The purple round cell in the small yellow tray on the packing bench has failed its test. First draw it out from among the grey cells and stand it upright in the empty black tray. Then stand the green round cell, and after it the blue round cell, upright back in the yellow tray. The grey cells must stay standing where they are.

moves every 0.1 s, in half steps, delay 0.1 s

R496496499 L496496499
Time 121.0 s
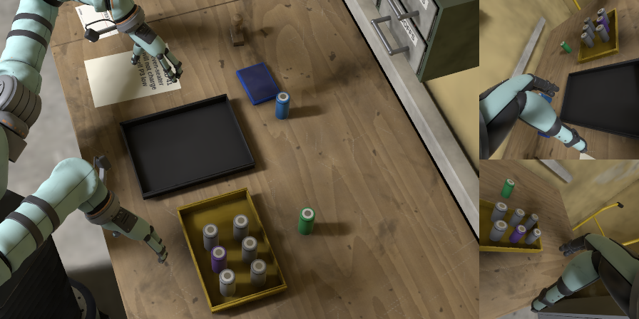C558 R451836414500600500590500456080t513490603i518589604m503590605e385783364 L453835517500600500410500544081t513510603i518411604m503410605e388831571

hold
L500500496498500499500
R498498499 L503504493496500500500e513512499
L507510488495502502500e522518498
L513514484492502503500e527520496
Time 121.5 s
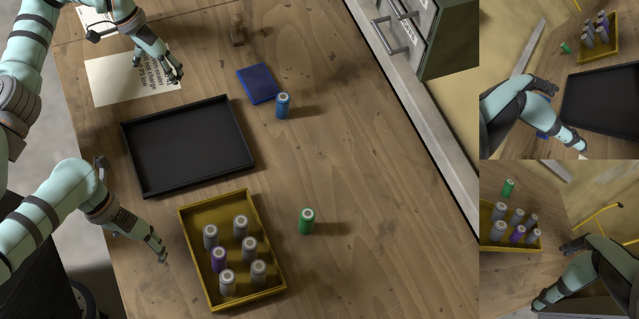C558 R451836413500600500590500456080t513490603i518589604m503590605e385783364 L454837516499600498410500544081t513510603i518411604m503410605e389832571

L516518476490502505500e534526494
L519520469489504506500e542530492
L520522460489506506500e547528488
L521524452489506506500e553528484
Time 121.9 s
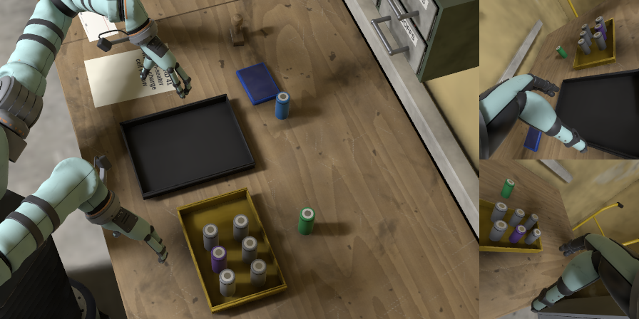C558 R451836414500600500590500456080t513490603i518589604m503590605e385783364 L458842510494599490412500547081t513510603i518411604m503410605e396838570

L524522445489506506500e558528482
Re502502501 L524520438491508507500e563526475
Re502502501 L522518431492508505500e565520471
L522516427494508504500e567514466
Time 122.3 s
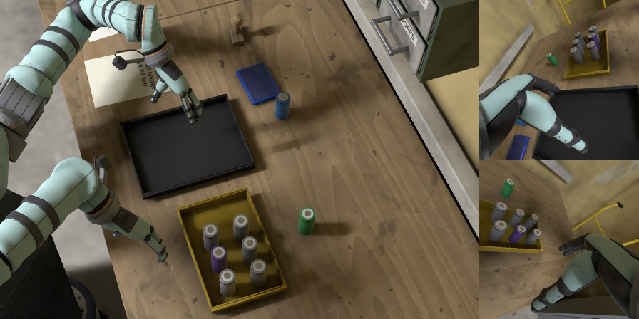C558 R451836414500600500590500456080t513490603i518589604m503590605e385783364 L464847497488598484415498552081t513510603i518411604m503410605e409843566

L520510426499508504500e568506464
L517506427501506503500e564496463
L517502429502506501500e560492461
L515498433503504499500e557484458
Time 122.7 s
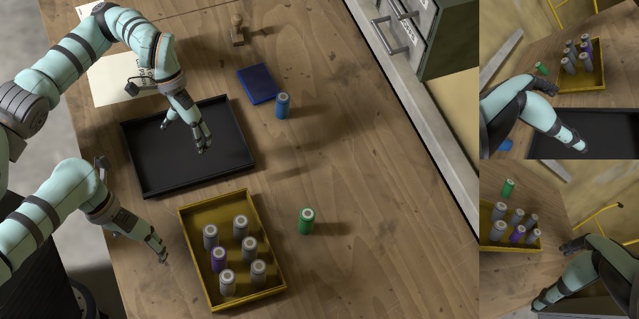C558 R451836413500600500590500456080t513490603i518589604m503590605e385783364 L469850481484597485418495556081t513510603i518411604m503410605e423843558

L515496439505500498500e549476461
L514492447507498494500e542470463
L515488456507498492500
L516486463507494492500e529466470
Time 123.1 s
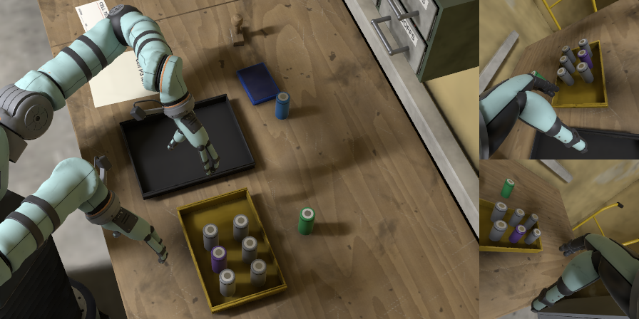C558 R451836413500600500590500456080t513490603i518589604m503590605e385783364 L473850468486598490418493556081t513510603i518411604m503410605e434837550

L517482472507492492500e523460474
Re503502499 L516482481507492492500e515464478
L515482489505490491500e508468484
L515480495504488491500e505472487
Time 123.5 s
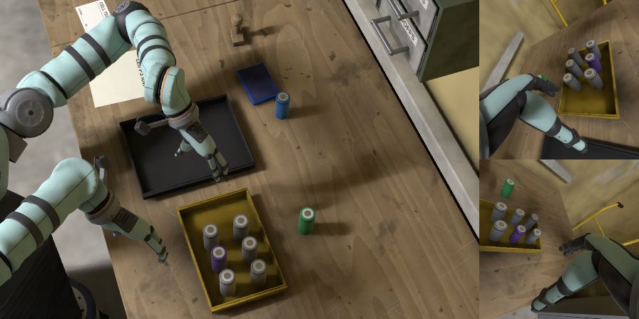C558 R451836414500600500590500456080t513490603i518589604m503590605e385783364 L478847463491600496414494551081t513510603i518411604m503410605e439828544

L513480499504488491500e502472490
L513482501504490491500e502476490
L510484502503492493500e501480492
L509486504502492494500e500484496
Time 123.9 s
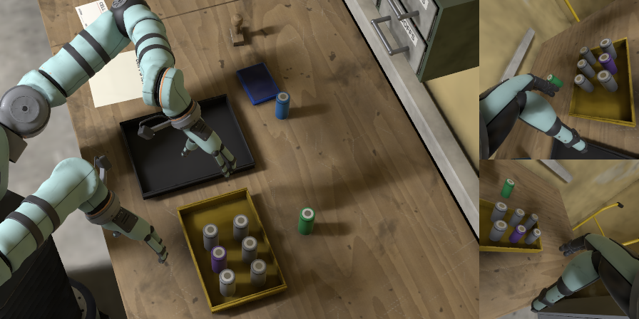C558 R451836414500600500590500456080t513490603i518589604m503590605e385783364 L482844463498600499410498543081t513510603i518411604m503410605e439821542

L505488504501494496500e499488497
L503492503501496498500e502494494
L500494500e501496498
L498494499e503500497
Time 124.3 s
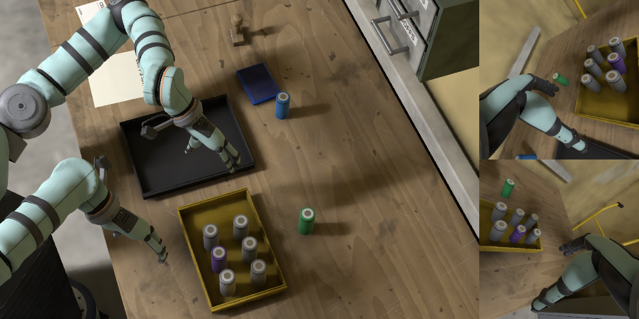C558 R451836414500600500590500456080t513490603i518589604m503590605e385783364 L483843464499600500408500540081t513510603i518411604m503410605e438818542

hold
hold
hold
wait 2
L496494499
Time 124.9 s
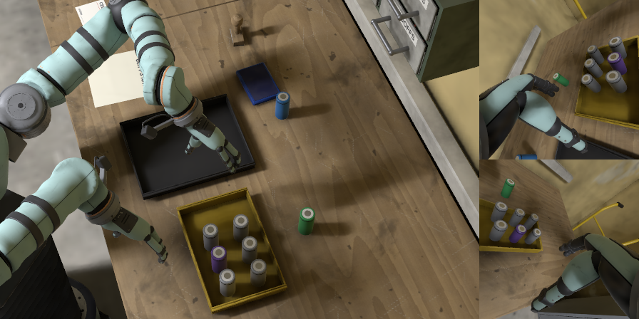C558 R451836414500600500590500456080t513490603i518589604m503590605e385783364 L483842464500600500408500540081t513510603i518411604m503410605e438818542

L494494498
L494494498
hold
hold
R493496491 L500504478t500498501i500502501m500502500
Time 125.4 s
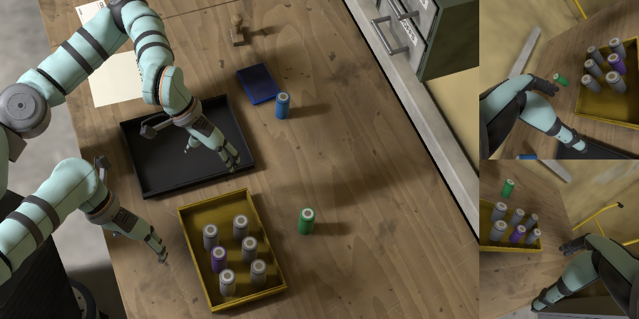C558 R451836414500600500590500456080t513490603i518589604m503590605e385783364 L483842464500600500408500540081t513510603i518411604m503410605e438818542

R486496480 L501514453501498498500t500493501i500507501m500508500
R481498465 L504522429t500489501i500511501m500512500
R476498452 L506528412500498500500t500488500i500512500m500512500
R470498444 L506530408t500495500i500504500m500505500
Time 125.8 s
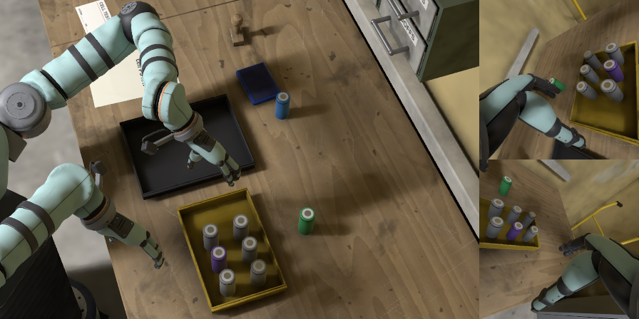C558 R449836409500600500590500456080t513490603i518589604m503590605e382783360 L484845455500600500408500539074t513504605i518418606m504417605e445821534

R467496442 L504532407499498497500t500496500i500504500m500504500
R466496444 L503532409499496497500t500491500i500505500m500504500
R470496450 L503528413t500498500i500502500m500502500
R480496462 L503522431t500493500i500503500m500502500
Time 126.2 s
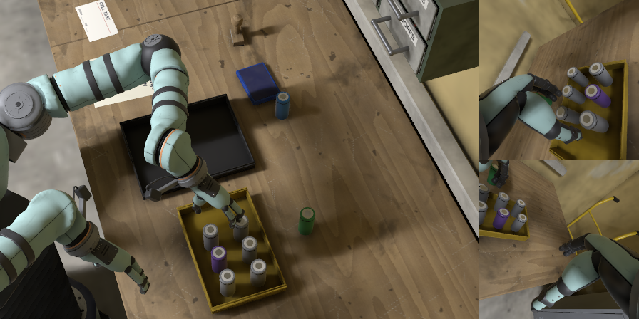C558 R443836397500600500590500456080t513490603i518589604m503590605e374783349 L486853435500600500407500537059t513496605i518425605m504424605e456826516

R487498478 L504516452t500503500i500498500m500499500
R491498490 L500506477i500499500
hold
L497496501
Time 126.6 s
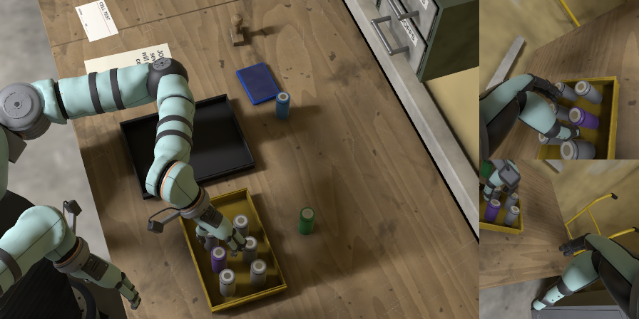C558 R440836391500600500590500456080t513490603i518589604m503590605e370784344 L487857423500600501407500537056t513494605i518426605m504425605e459828505

hold
hold
hold
R496496499
R496494500 L499496502
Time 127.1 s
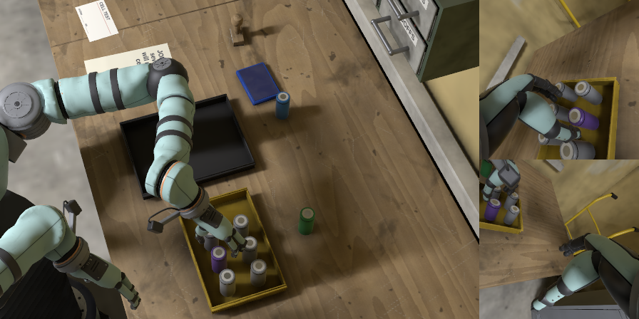C558 R440836391500600500590500456080t513490603i518589604m503590605e370784344 L487857423500600500407500537058t513496605i518426605m504425605e459829505

hold
hold
hold
L496516499500498500500t500495500i500504500m500505500
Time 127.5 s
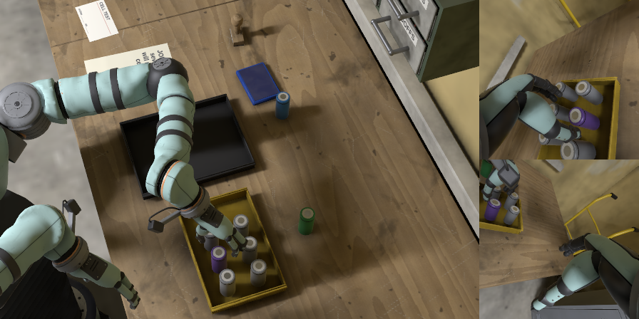C558 R440835391500600500590500456080t513490603i518589604m503590605e370783344 L488857423500600500407500537058t513496605i518426605m504425605e459829505

L496534499
L498540499i500504500m500505500
L498540499t500496500m500501500
L496534500t501485498i500509499m500505499
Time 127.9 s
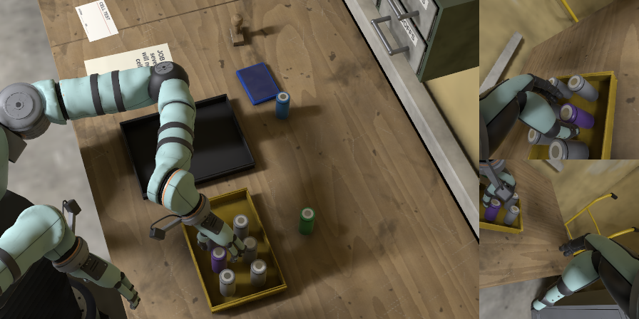C558 R440835391500600500590500456080t513490603i518589604m503590605e370783344 L488865423500600500407500536049t513491605i518430605m504430605e459832506

L496524500t500497500i500502500m500502500
L498512499t500502500i500499500m500501500
Li500496500
Li500498500m500499500
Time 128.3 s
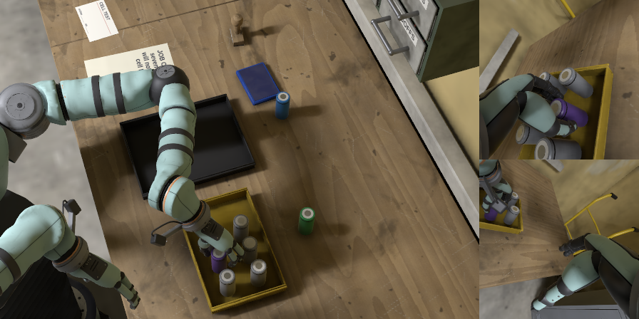C558 R440835391500600500590500456080t513490603i518589604m503590605e370783344 L488870423500600500407500536043t513487604i518432605m504432605e459835506

hold
Lt500497500i500503500m500503500
Lt500494500i500505500m500505500
Li500505500
Lt500495500i500505500m500505500
Lt500496500i500505500m500505500
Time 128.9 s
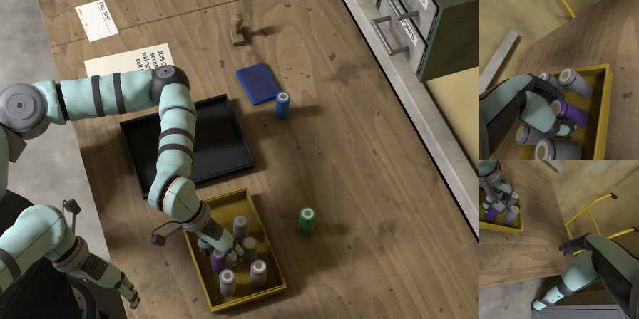C558 R440835391500600500590500456080t513490603i518589604m503590605e370783344 L488870423500600500407500536038t513486604i518435605m504435605e460835506

Lt500496500i500505500m500505500
Lt500496500i500505500m500505500
Lt500501500i500505500m500505500
Li500505500m500505500
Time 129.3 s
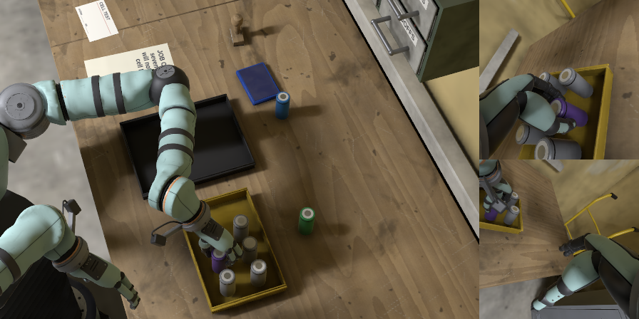C558 R440835391500600500590500456080t513490603i518589604m503590605e370783344 L488870423500600500407500536028t513482605i518441605m504441605e460835506

Lt500495499i500502499m500501499
Lt501485497i500505498m500502499
Lt502476494i500509497m500503498
L497492501t502477494i499512497m500506498
L497474501i499514496m500508497
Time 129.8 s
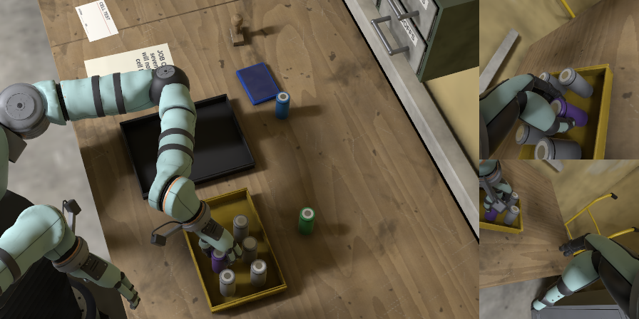C558 R440835391500600500590500456080t513490603i518589604m503590605e370783344 L488870423500600500407500536025t513480604i518442605m504442605e460835506

L496448499
L496422499
L496404505
L494406528
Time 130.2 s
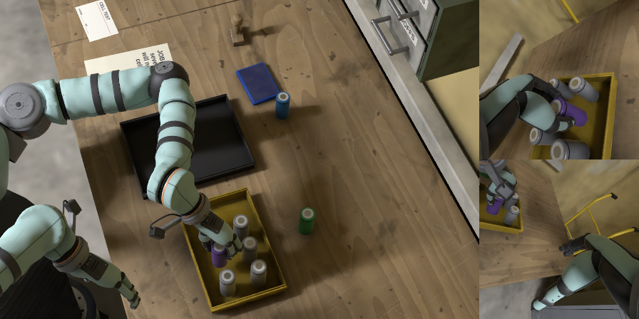C558 R440835391500600500590500456080t513490603i518589604m503590605e370783344 L488860423500600500407500536025t513479604i518442605m503442605e459830505

L490420554
L485448578
L482476596
L481492604
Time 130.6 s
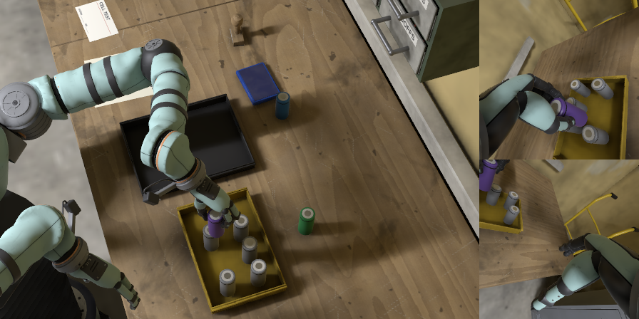C558 R440835391500600500590500456080t513490603i518589604m503590605e370783344 L486844434500600500407501536025t513479604i518442605m503442605e456821514

L483496605
L481496604
L481498604
L481500604
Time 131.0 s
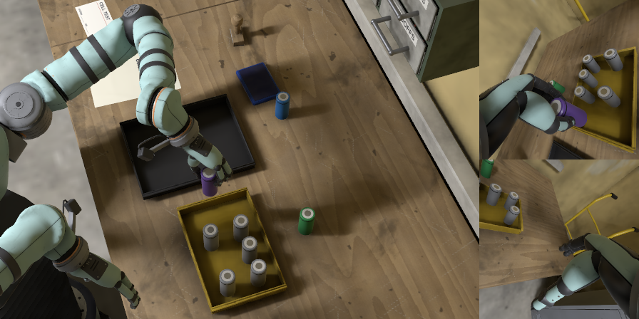C558 R440835391500600500590500456080t513490603i518589604m503590605e370783344 L482843457501600499407501536025t513479604i518442605m503442605e443819536

L481500604t501479493m501508498
L481512600
L483528594
L486550576e416474528
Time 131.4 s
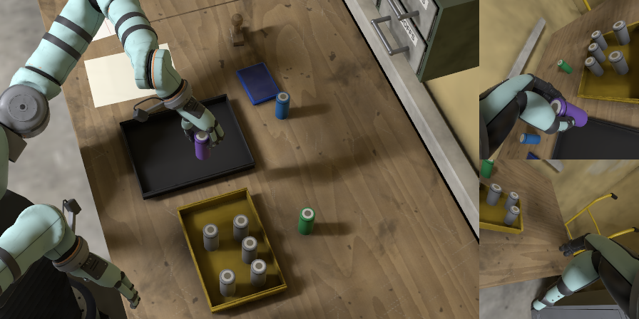C558 R440835391500600500590500456080t513490603i518589604m503590605e370783344 L478845480501600500407501536024t513479604i518442605m503442605e420810553

L489568556e447490514
L493564529
L496548509
L497524501
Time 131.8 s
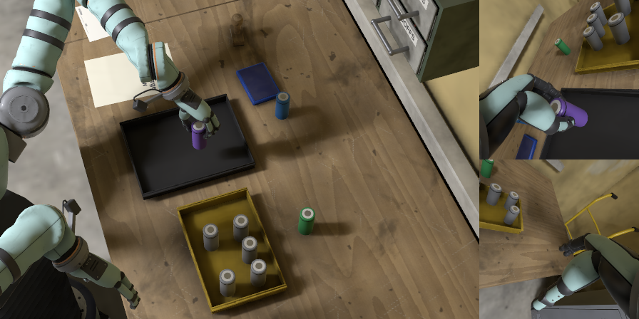C558 R440835391500600500590500456080t513490603i518589604m503590605e370784344 L476859492500600500407500536024t513479604i518442605m504442605e406806557

hold
hold
L496494500
L498498499
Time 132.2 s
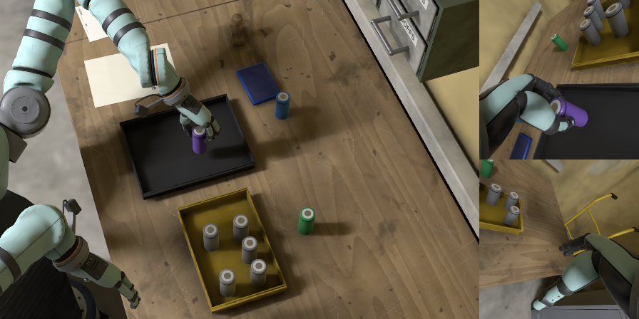C558 R440835391500600500590500456080t513490603i518589604m503590605e370784344 L476863493500600500407500536024t513479604i518442605m504442605e406806557

L498516499500502500500
L498532499
L496530499
L496520500
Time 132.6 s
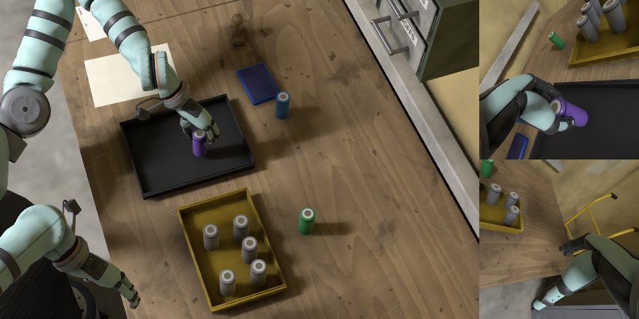C558 R440835391500600500590500456080t513490603i518589604m503590605e370784344 L476867493500600500407500537024t513479604i518442605m504442605e407806557

L496508500
hold
hold
hold
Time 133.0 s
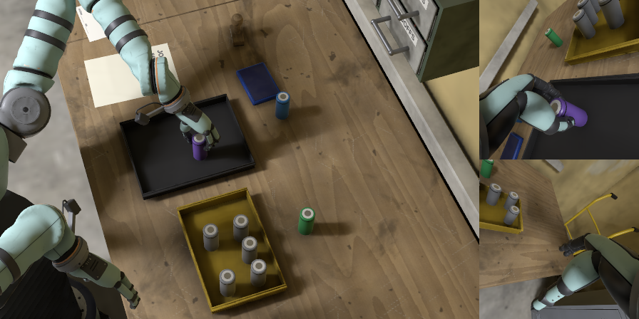C558 R440835391500600500590500456080t513490603i518589604m503590605e370784344 L476870493500600500407500537024t513479604i518442605m504442605e407807557

L498498499500498500500t500489498i500507499m500504499
L498498499500496500500t500499500i500500501m500501500
L498498499500496500500t500501500i500499500m500499500
Lt500501500i500498500m500498500
Lt500501500i500498500m500497500
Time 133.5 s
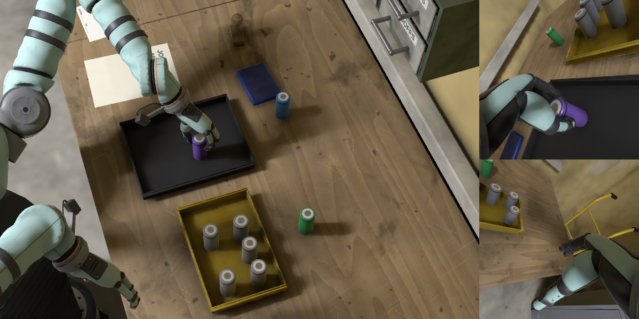C558 R440835391500600500590500456080t513490603i518589604m503590605e370784344 L476870493500600500406500535027t513481605i518441606m504441606e408807556

L498494499t500502500i500497500m500497500
L496474499t500509500i500492500m500492500
L499450497t500514500i500487500m500488500
L508430490i500488500m500488500
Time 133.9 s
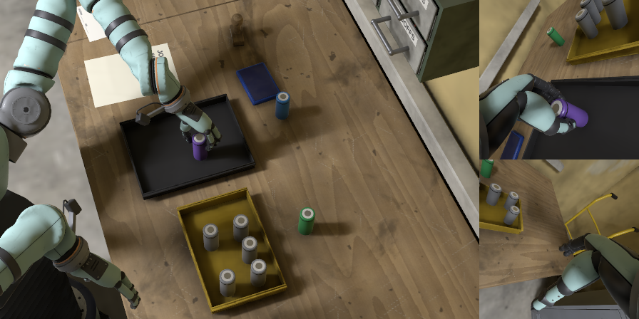C558 R440835391500600500590500456080t513490603i518589604m503590605e370784344 L476868493500600500406500534034t513484605i518438606m504437606e407806556

L523424479
L546446460
L565476444
L574496436500502500500
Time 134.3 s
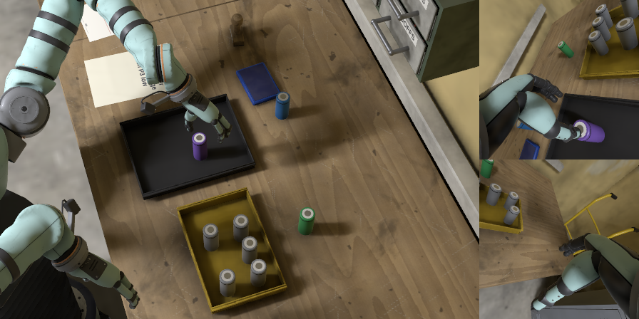C558 R440835391500600500590500456080t513490603i518589604m503590605e370784344 L482854488500600500406500534057t513496605i518426606m503426606e414809555

L574502436
L572504436e592548439
L572506436e582538431
L573506434
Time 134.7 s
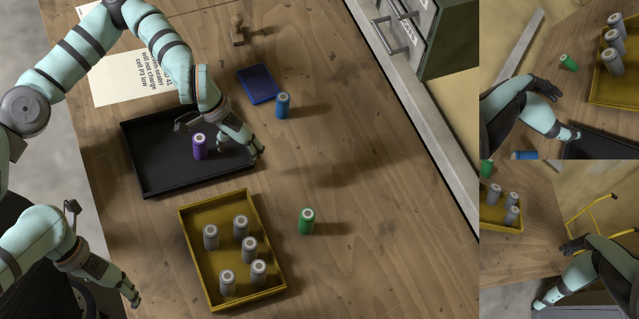C558 R440835391500600500590500456080t513490603i518589604m503590605e370784344 L499855474498600500406499535058t513496605i518426606m503426606e436820544

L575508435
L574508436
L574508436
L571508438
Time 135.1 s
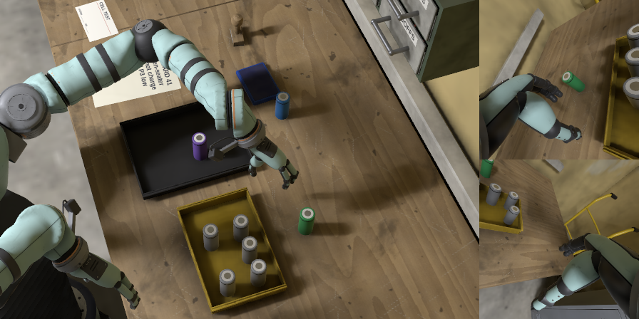C558 R440835391500600500590500456080t513490603i518589604m503590605e370784344 L516857460498600500407498535058t513496605i518426606m503425606e451827527

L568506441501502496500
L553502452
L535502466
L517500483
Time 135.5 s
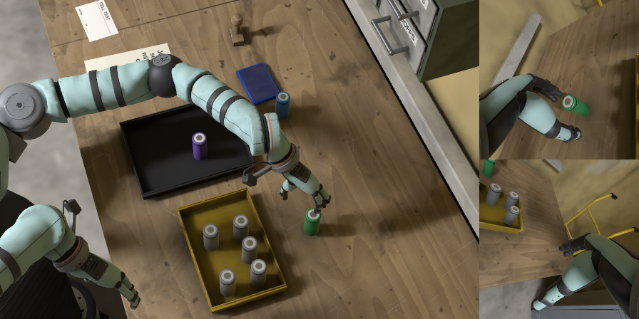C558 R440835391500600500590500456080t513490603i518589604m503590605e370783344 L531859448498600500407498536058t513496605i518426606m503425606e459831508

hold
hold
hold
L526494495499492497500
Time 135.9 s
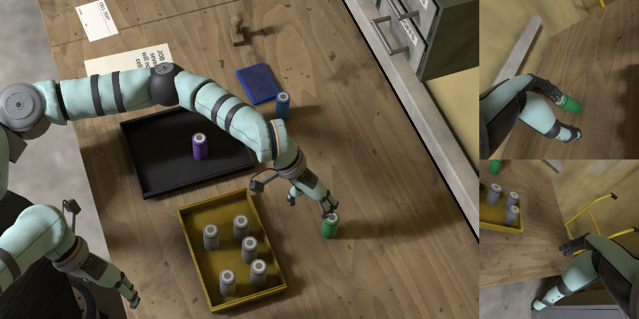C558 R440835391500600500590500456080t513490603i518589604m503590605e370783344 L533859446499600500407499536058t513496605i518426606m503425606e460831504

L551494490499482497500
L553494486501480498500
L545494489501484496500
R496496499 L523494496501490496500
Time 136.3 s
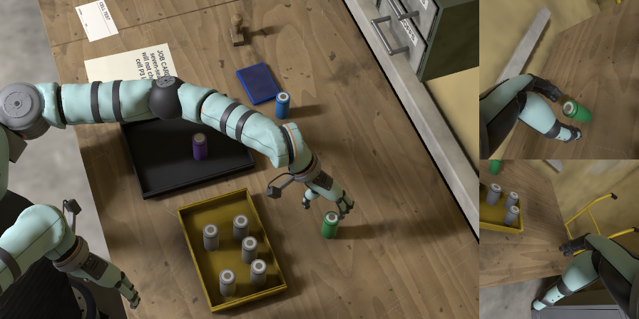C558 R440835391500600500590500456080t513490603i518589604m503590605e370783344 L543859444499600500404499527058t513496605i518426606m503425606e461830492

L504494500
hold
hold
hold
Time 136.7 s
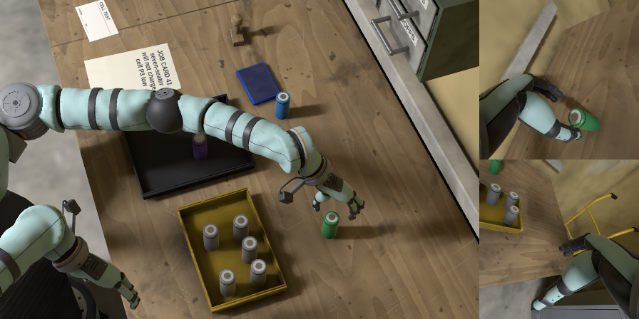C558 R440835391500600500590500456080t513490603i518589604m503590605e370783344 L546858443500600500403500523058t513496605i518426606m503425606e460829486

hold
L492498499
L491496501
L493496502
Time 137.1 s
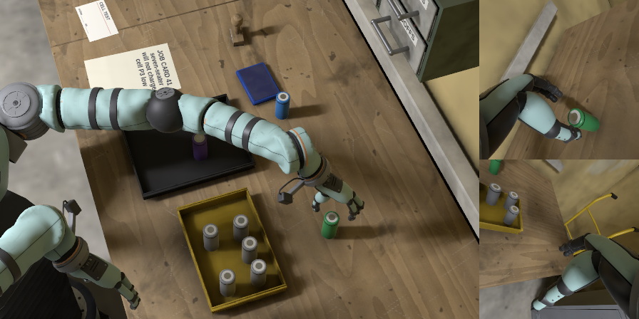C558 R440835391500600500590500456080t513490603i518589604m503590605e370783344 L546859443501600500403501523058t513496605i518426606m503425606e461829486

hold
hold
L494514500t500498500i500501500m500503500
L493532502t500496500i500503500m500505500
L493540502
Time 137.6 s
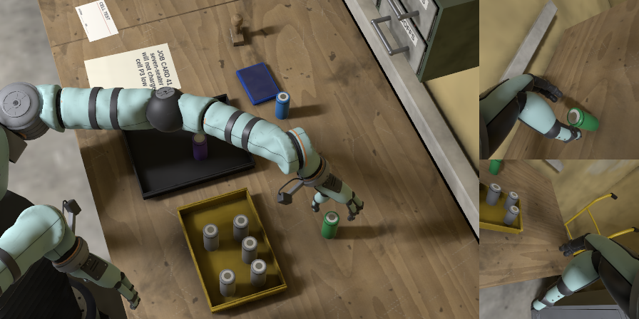C558 R440835391500600500590500456080t513490603i518589604m503590605e370783344 L546860443501600500403501523058t513496605i518426606m503426606e461830487

L494536500499502502500t500496500i500504500
L496530500t500498500i500501500
L496524500t500491499i500505499m500504499
L494510500t500499500i500501500m500501500
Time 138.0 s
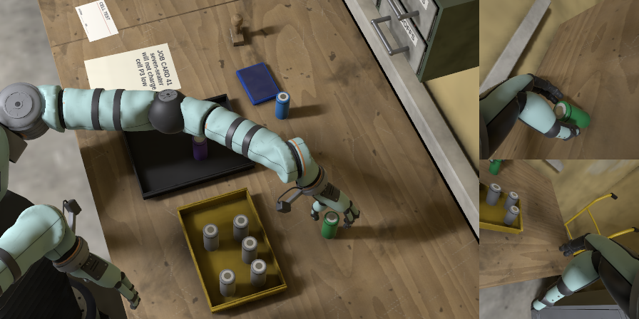C558 R440835391500600500590500456080t513490603i518589604m503590605e370783344 L546869443500600500403500523050t513492605i518430606m504430606e461835489

L494500500t500491499i500506499m500503499
Lt500502500i500499500m500498500
Lt500502500m500499500
Lt500499500i500502500m500502500
Lt500496500i500505500m500505500
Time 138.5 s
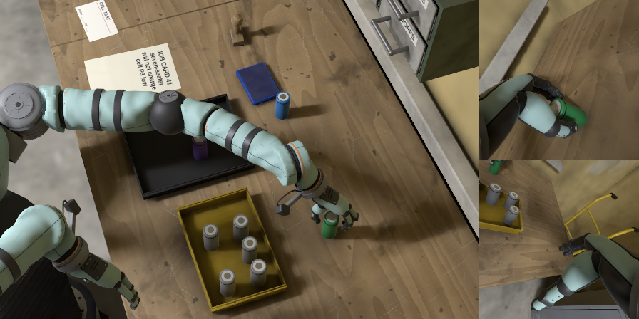C558 R440835391500600500590500456080t513490603i518589604m503590605e370783344 L546871443500600500403500523044t513489604i518432605m504431605e461836490

hold
Lt500495500i500505500m500505500
Lt500496500i500504500m500505500
Lt500496500i500504500m500505500
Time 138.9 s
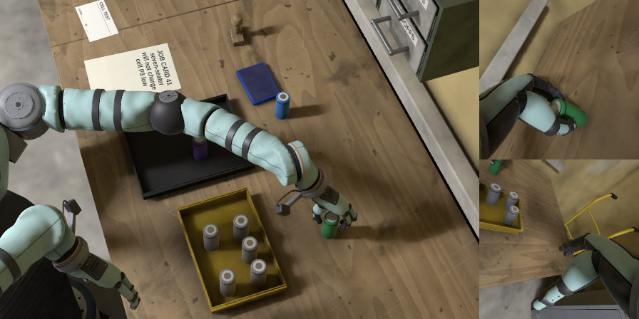C558 R440835391500600500590500456080t513490603i518589604m503590605e370783344 L546871443500600500403500523033t513484604i518438605m504437605e461836490

Lt500497500i500504500m500505500
Lt500496500i500504500m500505500
Lt500501500i500504500m500499500
Lt500496499i500502499m500501499
Lt501487497i500506498m500504498
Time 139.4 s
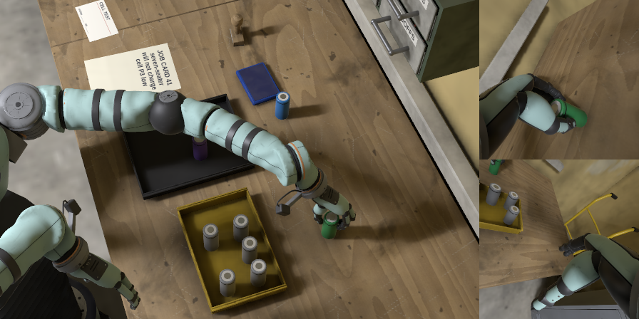C558 R440835391500600500590500456080t513490603i518589604m503590605e370783344 L546871443500600500403500523028t513482605i518442605m504441606e461836490

Lt501480495i499510497m500507498
L495492502t501485496i499508498m500505499
L492474505m500506499
L484454509i500509498
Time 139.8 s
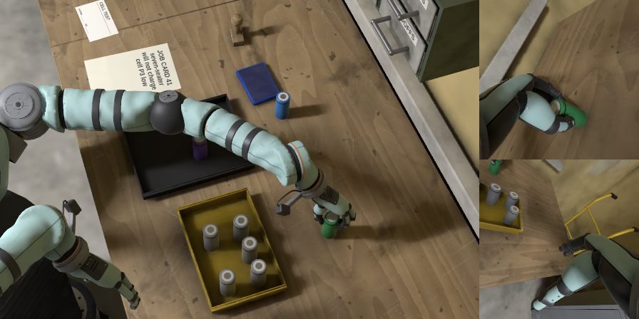C558 R440835391500600500590500456080t513490603i518589604m503590605e370783344 L546871443500600500403500523025t513479604i518443605m503441605e461836490

L461444523e497476552
L435446541t501485497
L420464553500498500500t501483495i499511497m501507497
L409482553499496502500t501481494i499512496m501508497
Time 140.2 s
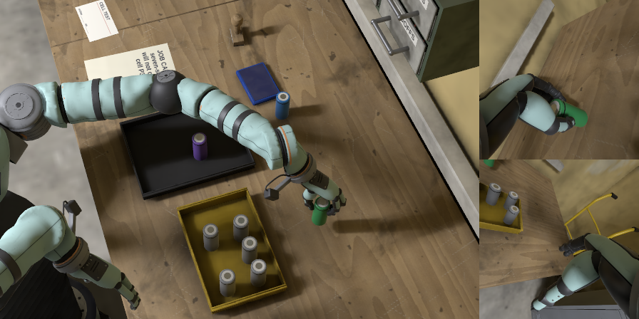C558 R440835391500600500590500456080t513490603i518589604m503590605e370784344 L538861448501600500403501523025t513480604i518443605m503441605e460831503

L401494539499496504500t501480494
L397496522499496502500
L395496504501496503500
L394496491500496504500
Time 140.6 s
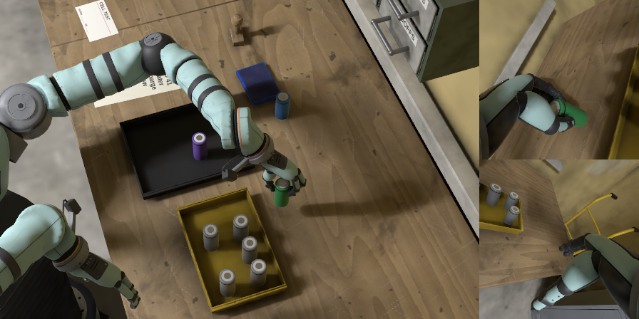C558 R440835391500600500590500456080t513490603i518589604m503590605e370784344 L517859457502600499402502520024t513480604i518444605m504442605e453828524

L394496480500494504500
L395496472501494503500
L398496469499496502500
L405498469499496502500
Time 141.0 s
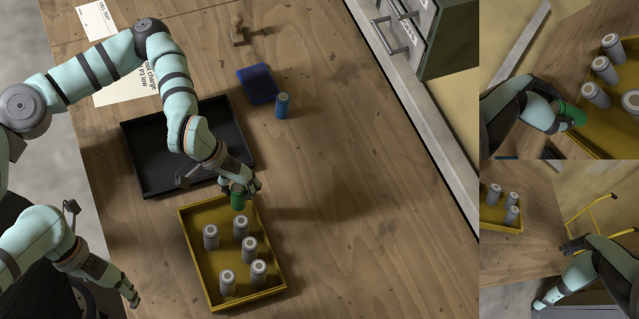C558 R440835391500600500590500456080t513490603i518589604m503590605e370784344 L494859453501600500401501516024t513480604i518444605m504442605e449824529

L428508476
L453514484
L476510491
hold
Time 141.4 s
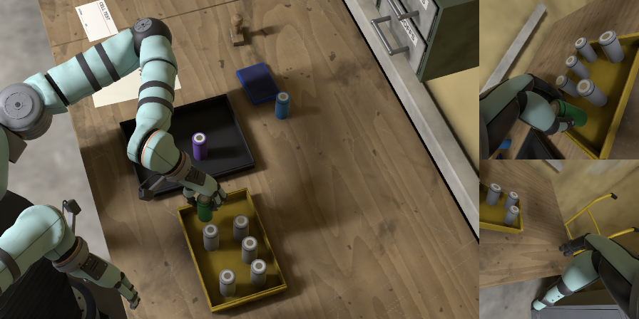C558 R440835391500600500590500456080t513490603i518589604m503590605e370784344 L479862448501600499401501514024t513480604i518444605m504442605e450822527

L496496499
hold
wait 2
L498496499
hold
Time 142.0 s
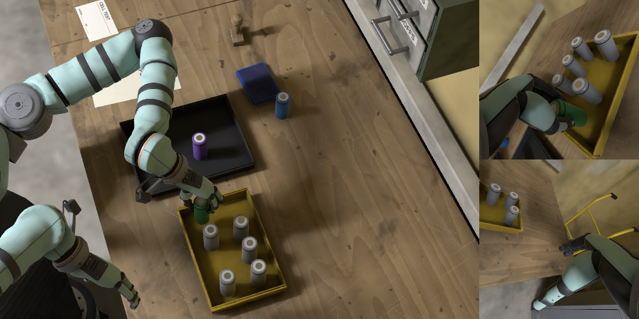C558 R440835391500600500590500456080t513490603i518589604m503590605e370784344 L478862448500600499401500514024t513480604i518444605m504442605e451823527

L498496499
hold
Lt503480494i499511497m500508497
hold
L498506499
L498524499502498501500
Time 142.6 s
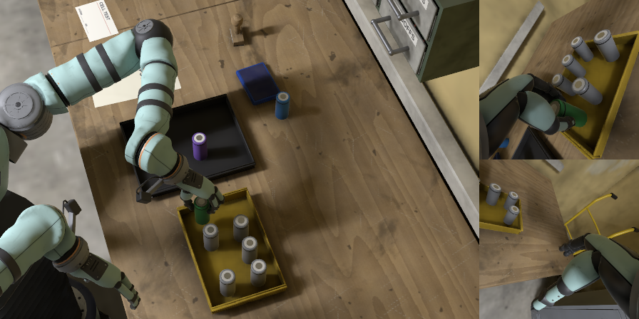C558 R440835391500600500590500456080t513490603i518589604m503590605e370784344 L478863448500600499401500514024t513480604i518443605m503442605e451823527

L496532500
L496526500
L496516499
hold
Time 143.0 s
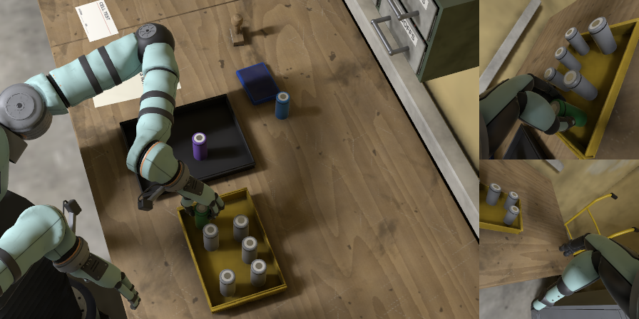C558 R440835391500600500590500456080t513490603i518589604m503590605e370784344 L478870448500600500401500514024t514479604i517443605m503442605e451825526

hold
hold
L498498499500498500500t501485496i500509498m500506498
L498498499500496500500t500495499i500503499m500502499
Lt500501500i500499500m500499500
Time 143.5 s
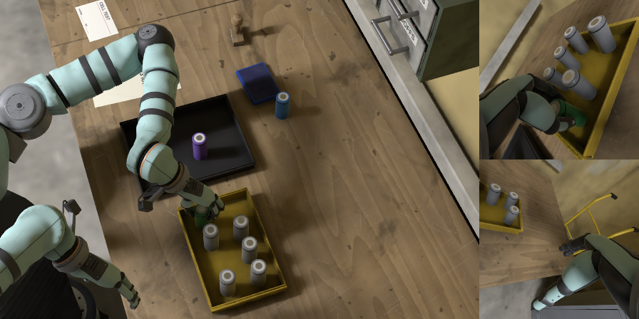C558 R440835391500600500590500456080t513490603i518589604m503590605e370784344 L478870448500600500401500513024t514480604i518443605m503442605e452826526

Lt500501500i500498500m500499500
Lt500501500i500498500m500498500
L497494501t500502500i500498500m500497500
L497474501t500506500i500494500m500494500
L499448502t500512500i500489500m500489500
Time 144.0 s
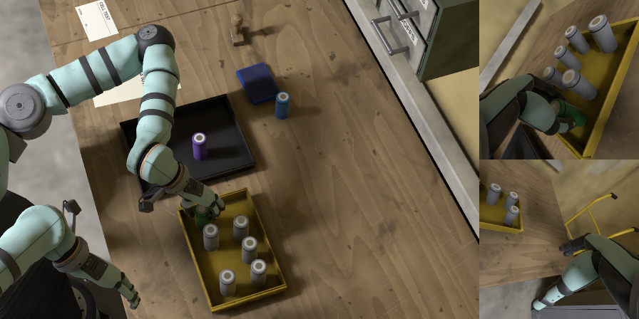C558 R440835391500600500590500456080t513490603i518589604m503590605e370784344 L478870448500600500401500512029t514482604i518441605m503439605e452826526

L506430513t500513500i500486500m500488500
L515426527t499510500
L531446553t499505500
L544472575
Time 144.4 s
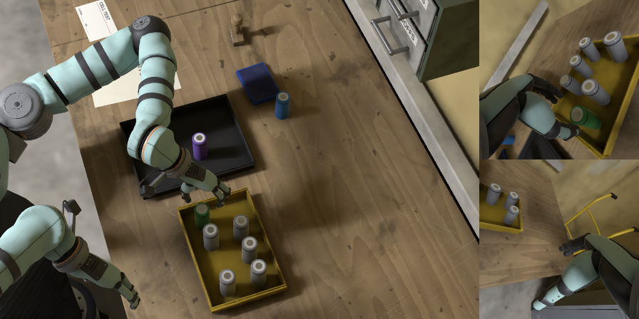C558 R440835391500600500590500456080t513490603i518589604m503590605e370784344 L480857451500600500401500512054t513494604i518428605m503428605e449820528

L549492583m501499500
L551500584
L551502584
L550504582
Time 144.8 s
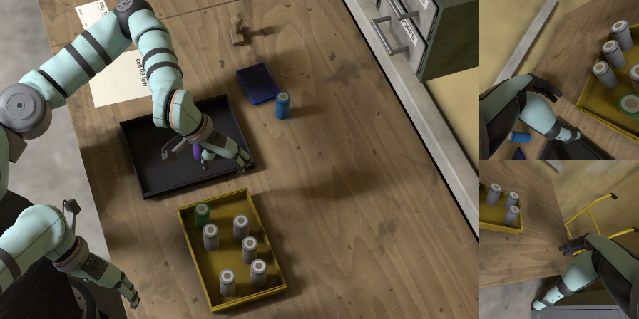C558 R440835391500600500590500456080t513490603i518589604m503590605e370784344 L491854469499600500401499512058t513496604i518426605m504426605e440819541

L551504584501502498500
L551504584
L549504583
L549504583
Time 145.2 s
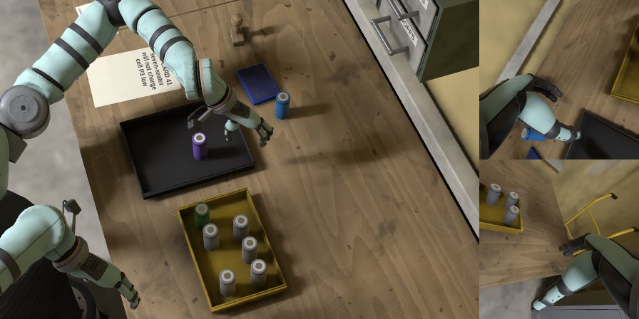C558 R440835391500600500590500456080t513490603i518589604m503590605e370784344 L503856487500600500401500513058t513496605i518426605m504426605e431817548

L549502583
L550502582
L550504582
L546504576
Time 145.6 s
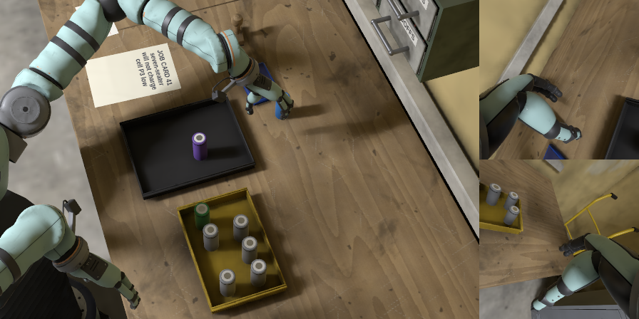C558 R440835391500600500590500456080t513490603i518589604m503590605e370784344 L515857506499600500401499513058t513496605i518426605m504426605e429817550

L534502561
L525500542
L512498520
L500496504
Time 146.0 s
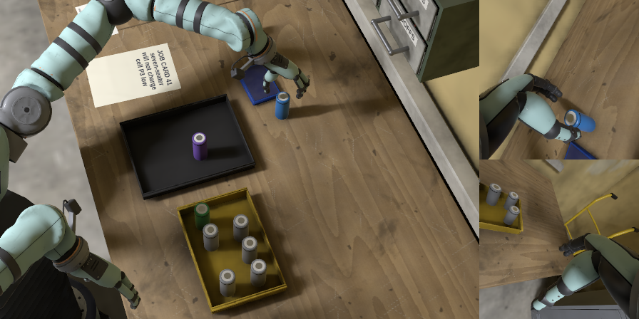C558 R440835391500600500590500456080t513490603i518589604m503590605e370784344 L524859520500600500401500513058t513496605i518426605m504426605e431819549

hold
hold
L496514500t500497500i500504500m500503500
L493530502t500495500i500505500m500505500
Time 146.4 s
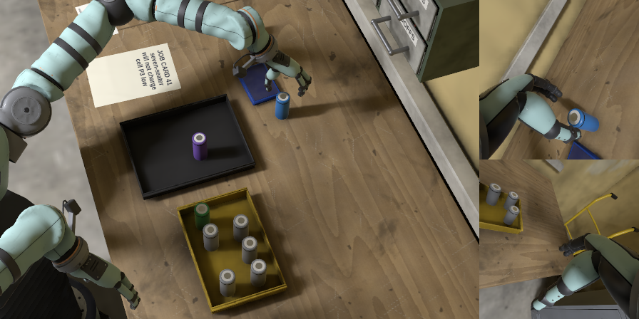C558 R440835391500600500590500456080t513490603i518589604m503590605e370784344 L524859521500600500401500513058t513496605i518426605m504426605e431819549

L494536500
L496536500m500501500
L496530499t500490500i500507500m500503500
L496522499t500498500i500502500m500501500
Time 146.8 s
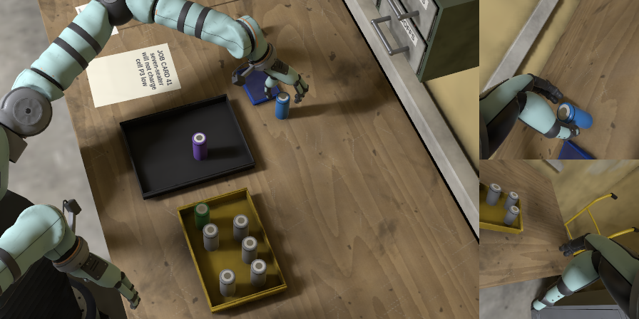C558 R440835391500600500590500456080t513490603i518589604m503590605e370784344 L523867522500600500401500513049t513492605i518430605m504430605e430820550

L496512500t501491499i500506500m500504500
Lt500503500i500497500m499500500
hold
Lm500498500
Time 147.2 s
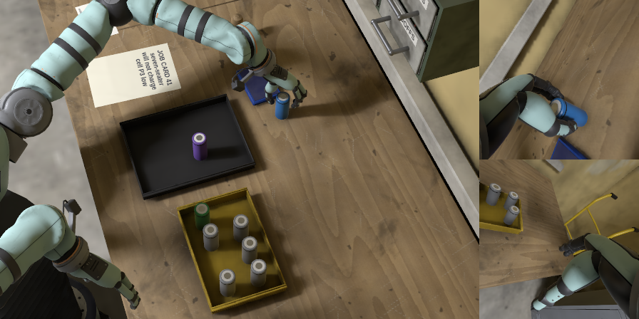C558 R440835391500600500590500456080t513490603i518589604m503590605e370784344 L523871522500600500401500513039t513485604i518435605m504432605e430820550

Lt500497500i500503500m500503500
Lt500495500i500505500m500505500
hold
Lt500495500i500505500m500505500
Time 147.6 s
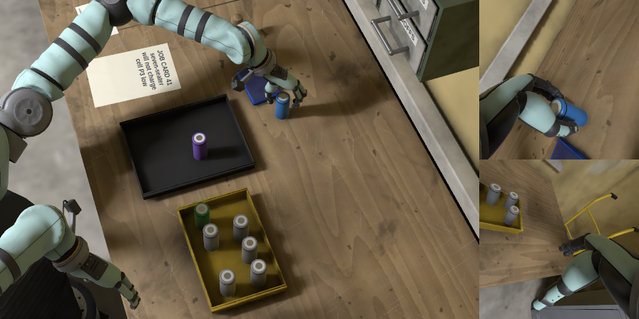C558 R440835391500600500590500456080t513490603i518589604m503590605e370784344 L523871522500600500401500513040t513487605i518434605m503434605e430820550

Lt500496500i500504500m500504500
Lt500496500i500504500m500504500
Lt500496500i500504500m500504500
Lt500495500i500504500m500504500
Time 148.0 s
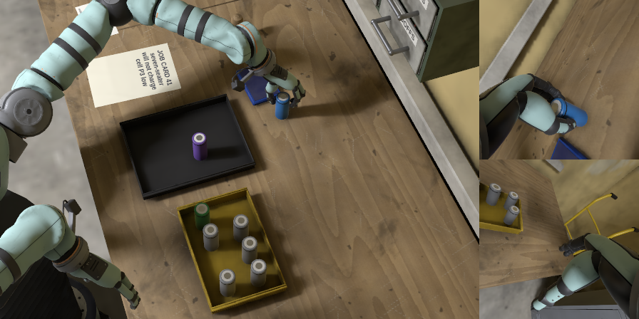C558 R440835391500600500590500456080t513490603i518589604m503590605e370784344 L523871522500600500401500513031t513482605i518439605m503439605e430820550

Lt500501500i500502500m500504500
Lt500496499m500501500
Lt501487497i500507498m500503499
Lt502478494i499511497m500505498
L496492499t502477493i499513496m500506497
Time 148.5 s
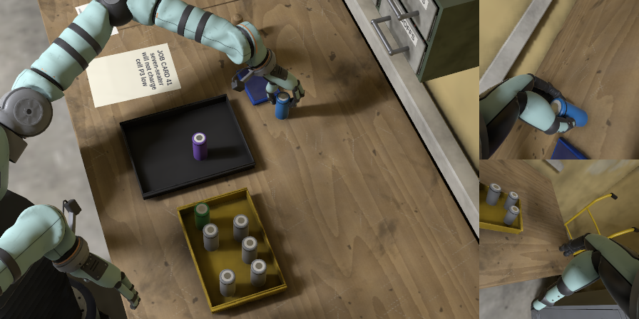C558 R440835391500600500590500456080t513490603i518589604m503590605e370784344 L523871522500600500401500513026t513480604i518442605m503441605e430820550

L496472494i499514496m501508497
L492452486
L483442461
L470440433
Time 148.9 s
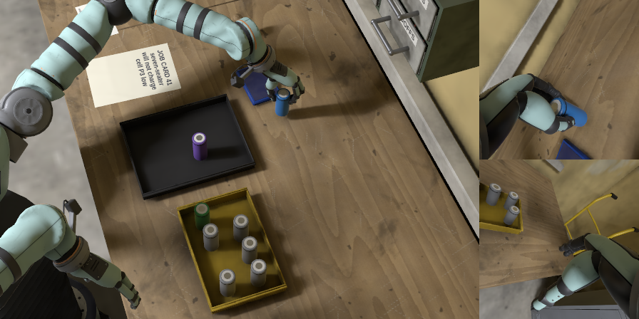C558 R440835391500600500590500456080t513490603i518589604m503590605e370784344 L522865519500600500401500513025t513479604i517442605m503442605e430819550

L462458415
L460480405e516498487
L458492402
L458494402
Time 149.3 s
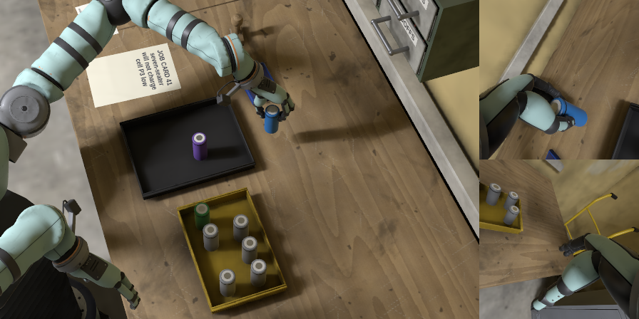C558 R440835391500600500590500456080t513490603i518589604m503590605e370784344 L515858500500600500401500513025t513479604i518442605m504441605e431818548

L457496402
L457496400
L457496400
L457496402
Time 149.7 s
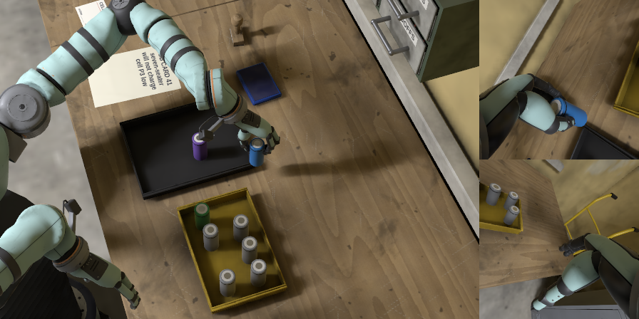C558 R440835391500600500590500456080t513490603i518589604m503590605e370784344 L506858478500600500401500513025t513479604i518442605m504441605e438820543

L458502404
L460508409e543508444
L469514430
L481516456
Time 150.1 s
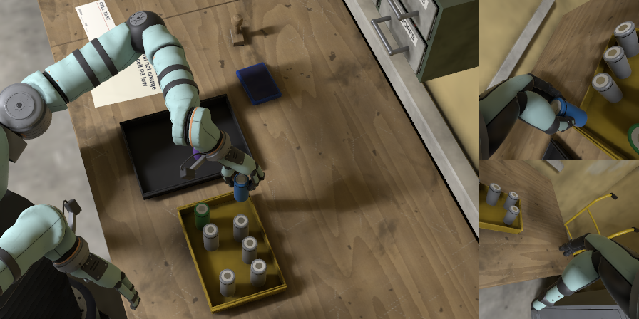C558 R440835391500600500590500456080t513490603i518589604m503590605e370783344 L498860458500600500401500513025t513479604i518442605m504442605e447822532

L488510480
L493502495
hold
hold
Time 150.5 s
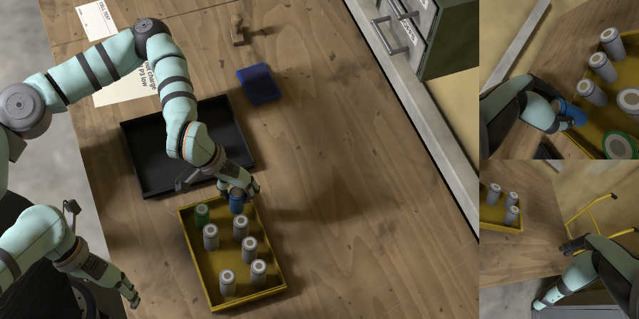C558 R440835391500600500590500456080t513490603i518589604m503590605e370783344 L496862454500600500401500513025t513479604i518442605m504441605e450824528

L498514499
L498534499
L498532499
L498522499
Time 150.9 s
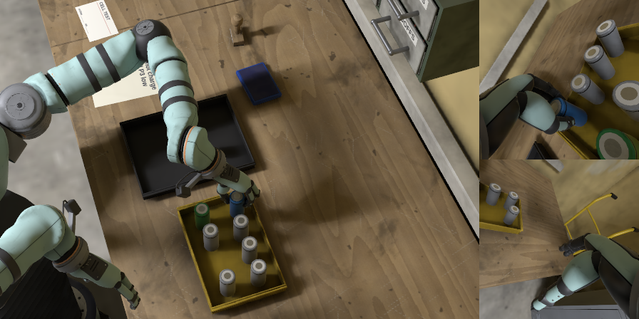C558 R440835391500600500590500456080t513490603i518589604m503590605e370783344 L497868454500600500401500513025t513479604i518442605m504441605e450825529

L496508499
hold
hold
hold
L498498499500496500500t501484495i500511497m500506498
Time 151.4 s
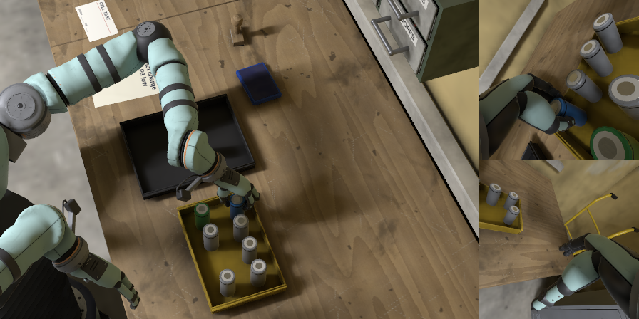C558 R440835391500600500590500456080t513490603i518589604m503590605e370783344 L496870454500600500401500513025t513479604i518442605m504441605e450827529

L498498499500494500500t500494499i500504500m500502500
Lt500501500i500499500m500499500
Lt500501500i499498500
Lt500501500i500498500m500498500
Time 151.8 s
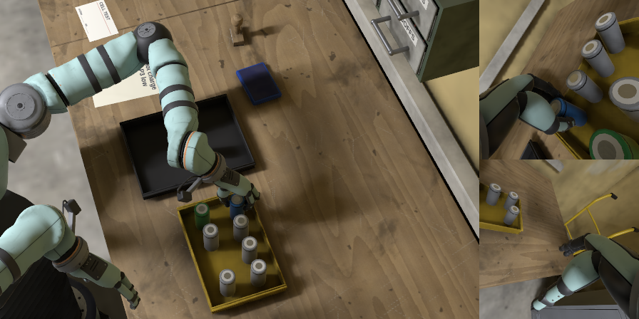C558 R440835391500600500590500456080t513490603i518589604m503590605e370783344 L497870454500600500401500510027t513480605i518441605m503441605e450827528

L496494500t500502500i500498500m500497500
L496474500t500506500i500495500m500494500
L497450501t500512500i500489500m500489500
L497428503t500516500i500484500m500485500
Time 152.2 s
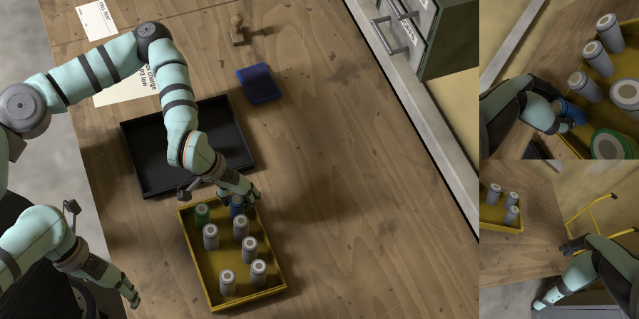C558 R440835391500600500590500456080t513490603i518589604m503590605e370783344 L496868454500600500401500510032t513483605i518438605m503438605e450826528

L492412505t500518500i500482500m500482500
L479410520m500487500
L468418539500502500500
L458432552
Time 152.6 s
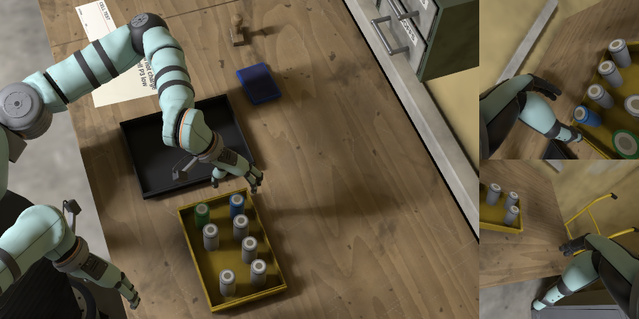C558 R440835391500600500590500456080t513490603i518589604m503590605e370783344 L495851456500600500401500510070t513502605i518419606m503419605e448819530

L454446557500502500500t500501500i500499500
L462460548
L473472532
L485486516
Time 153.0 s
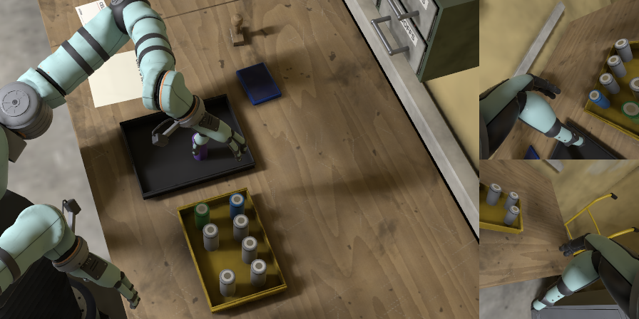C558 R440835391500600500590500456080t513490603i518589604m503590605e370783344 L486839467501600499401501512075t512504605i518417605m503417605e439814539

L494494504
hold
hold
L496496499500502500500
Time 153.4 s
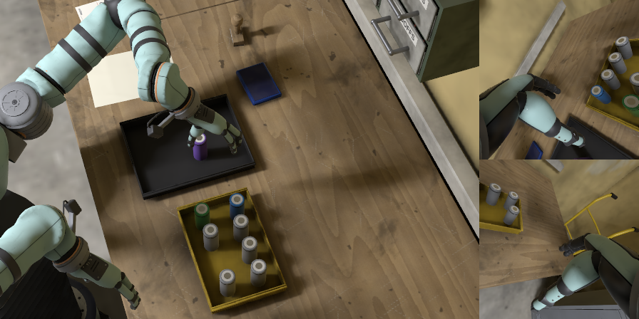C558 R440835391500600500590500456080t513490603i518589604m503590605e370784344 L484838470500600500401500512075t512505605i518417605m503417605e437813541

hold
hold
hold
hold
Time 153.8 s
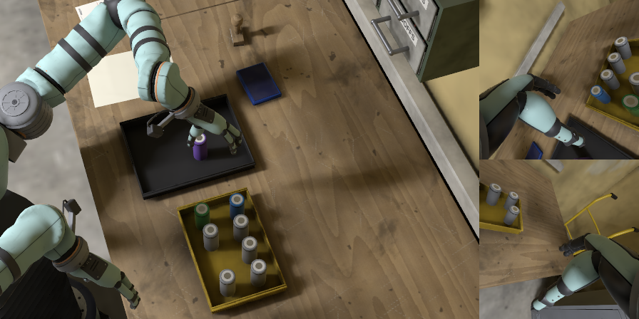C558 R440835391500600500590500456080t513490603i518589604m503590605e370783344 L484838470500600500401500513075t512505605i518417605m503417605e437813541

hold
hold
hold
hold
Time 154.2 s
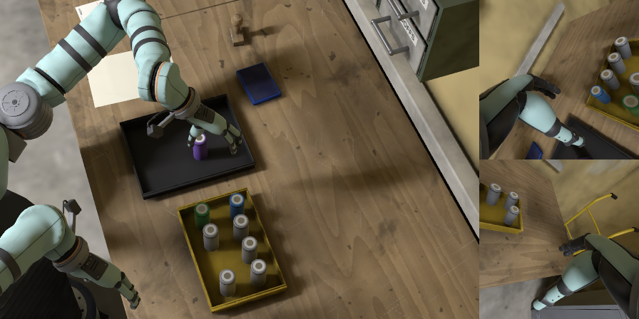C558 R440835391500600500590500456080t513490603i518589604m503590605e370783344 L484838469500600500401500513075t512505605i518417605m503417605e437813541

hold
hold
hold
hold
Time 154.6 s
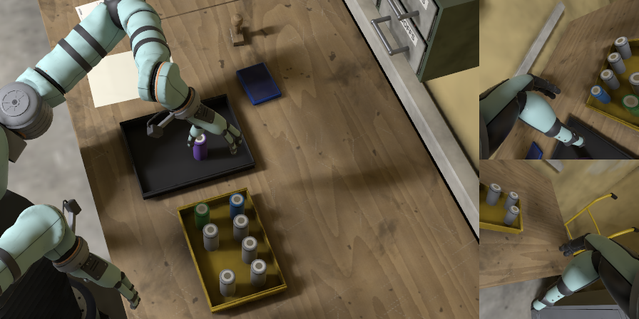C558 R440835391500600500590500456080t513490603i518589604m503590605e370783344 L484838469500600500401500513075t512505605i518417605m503417605e437813541

done
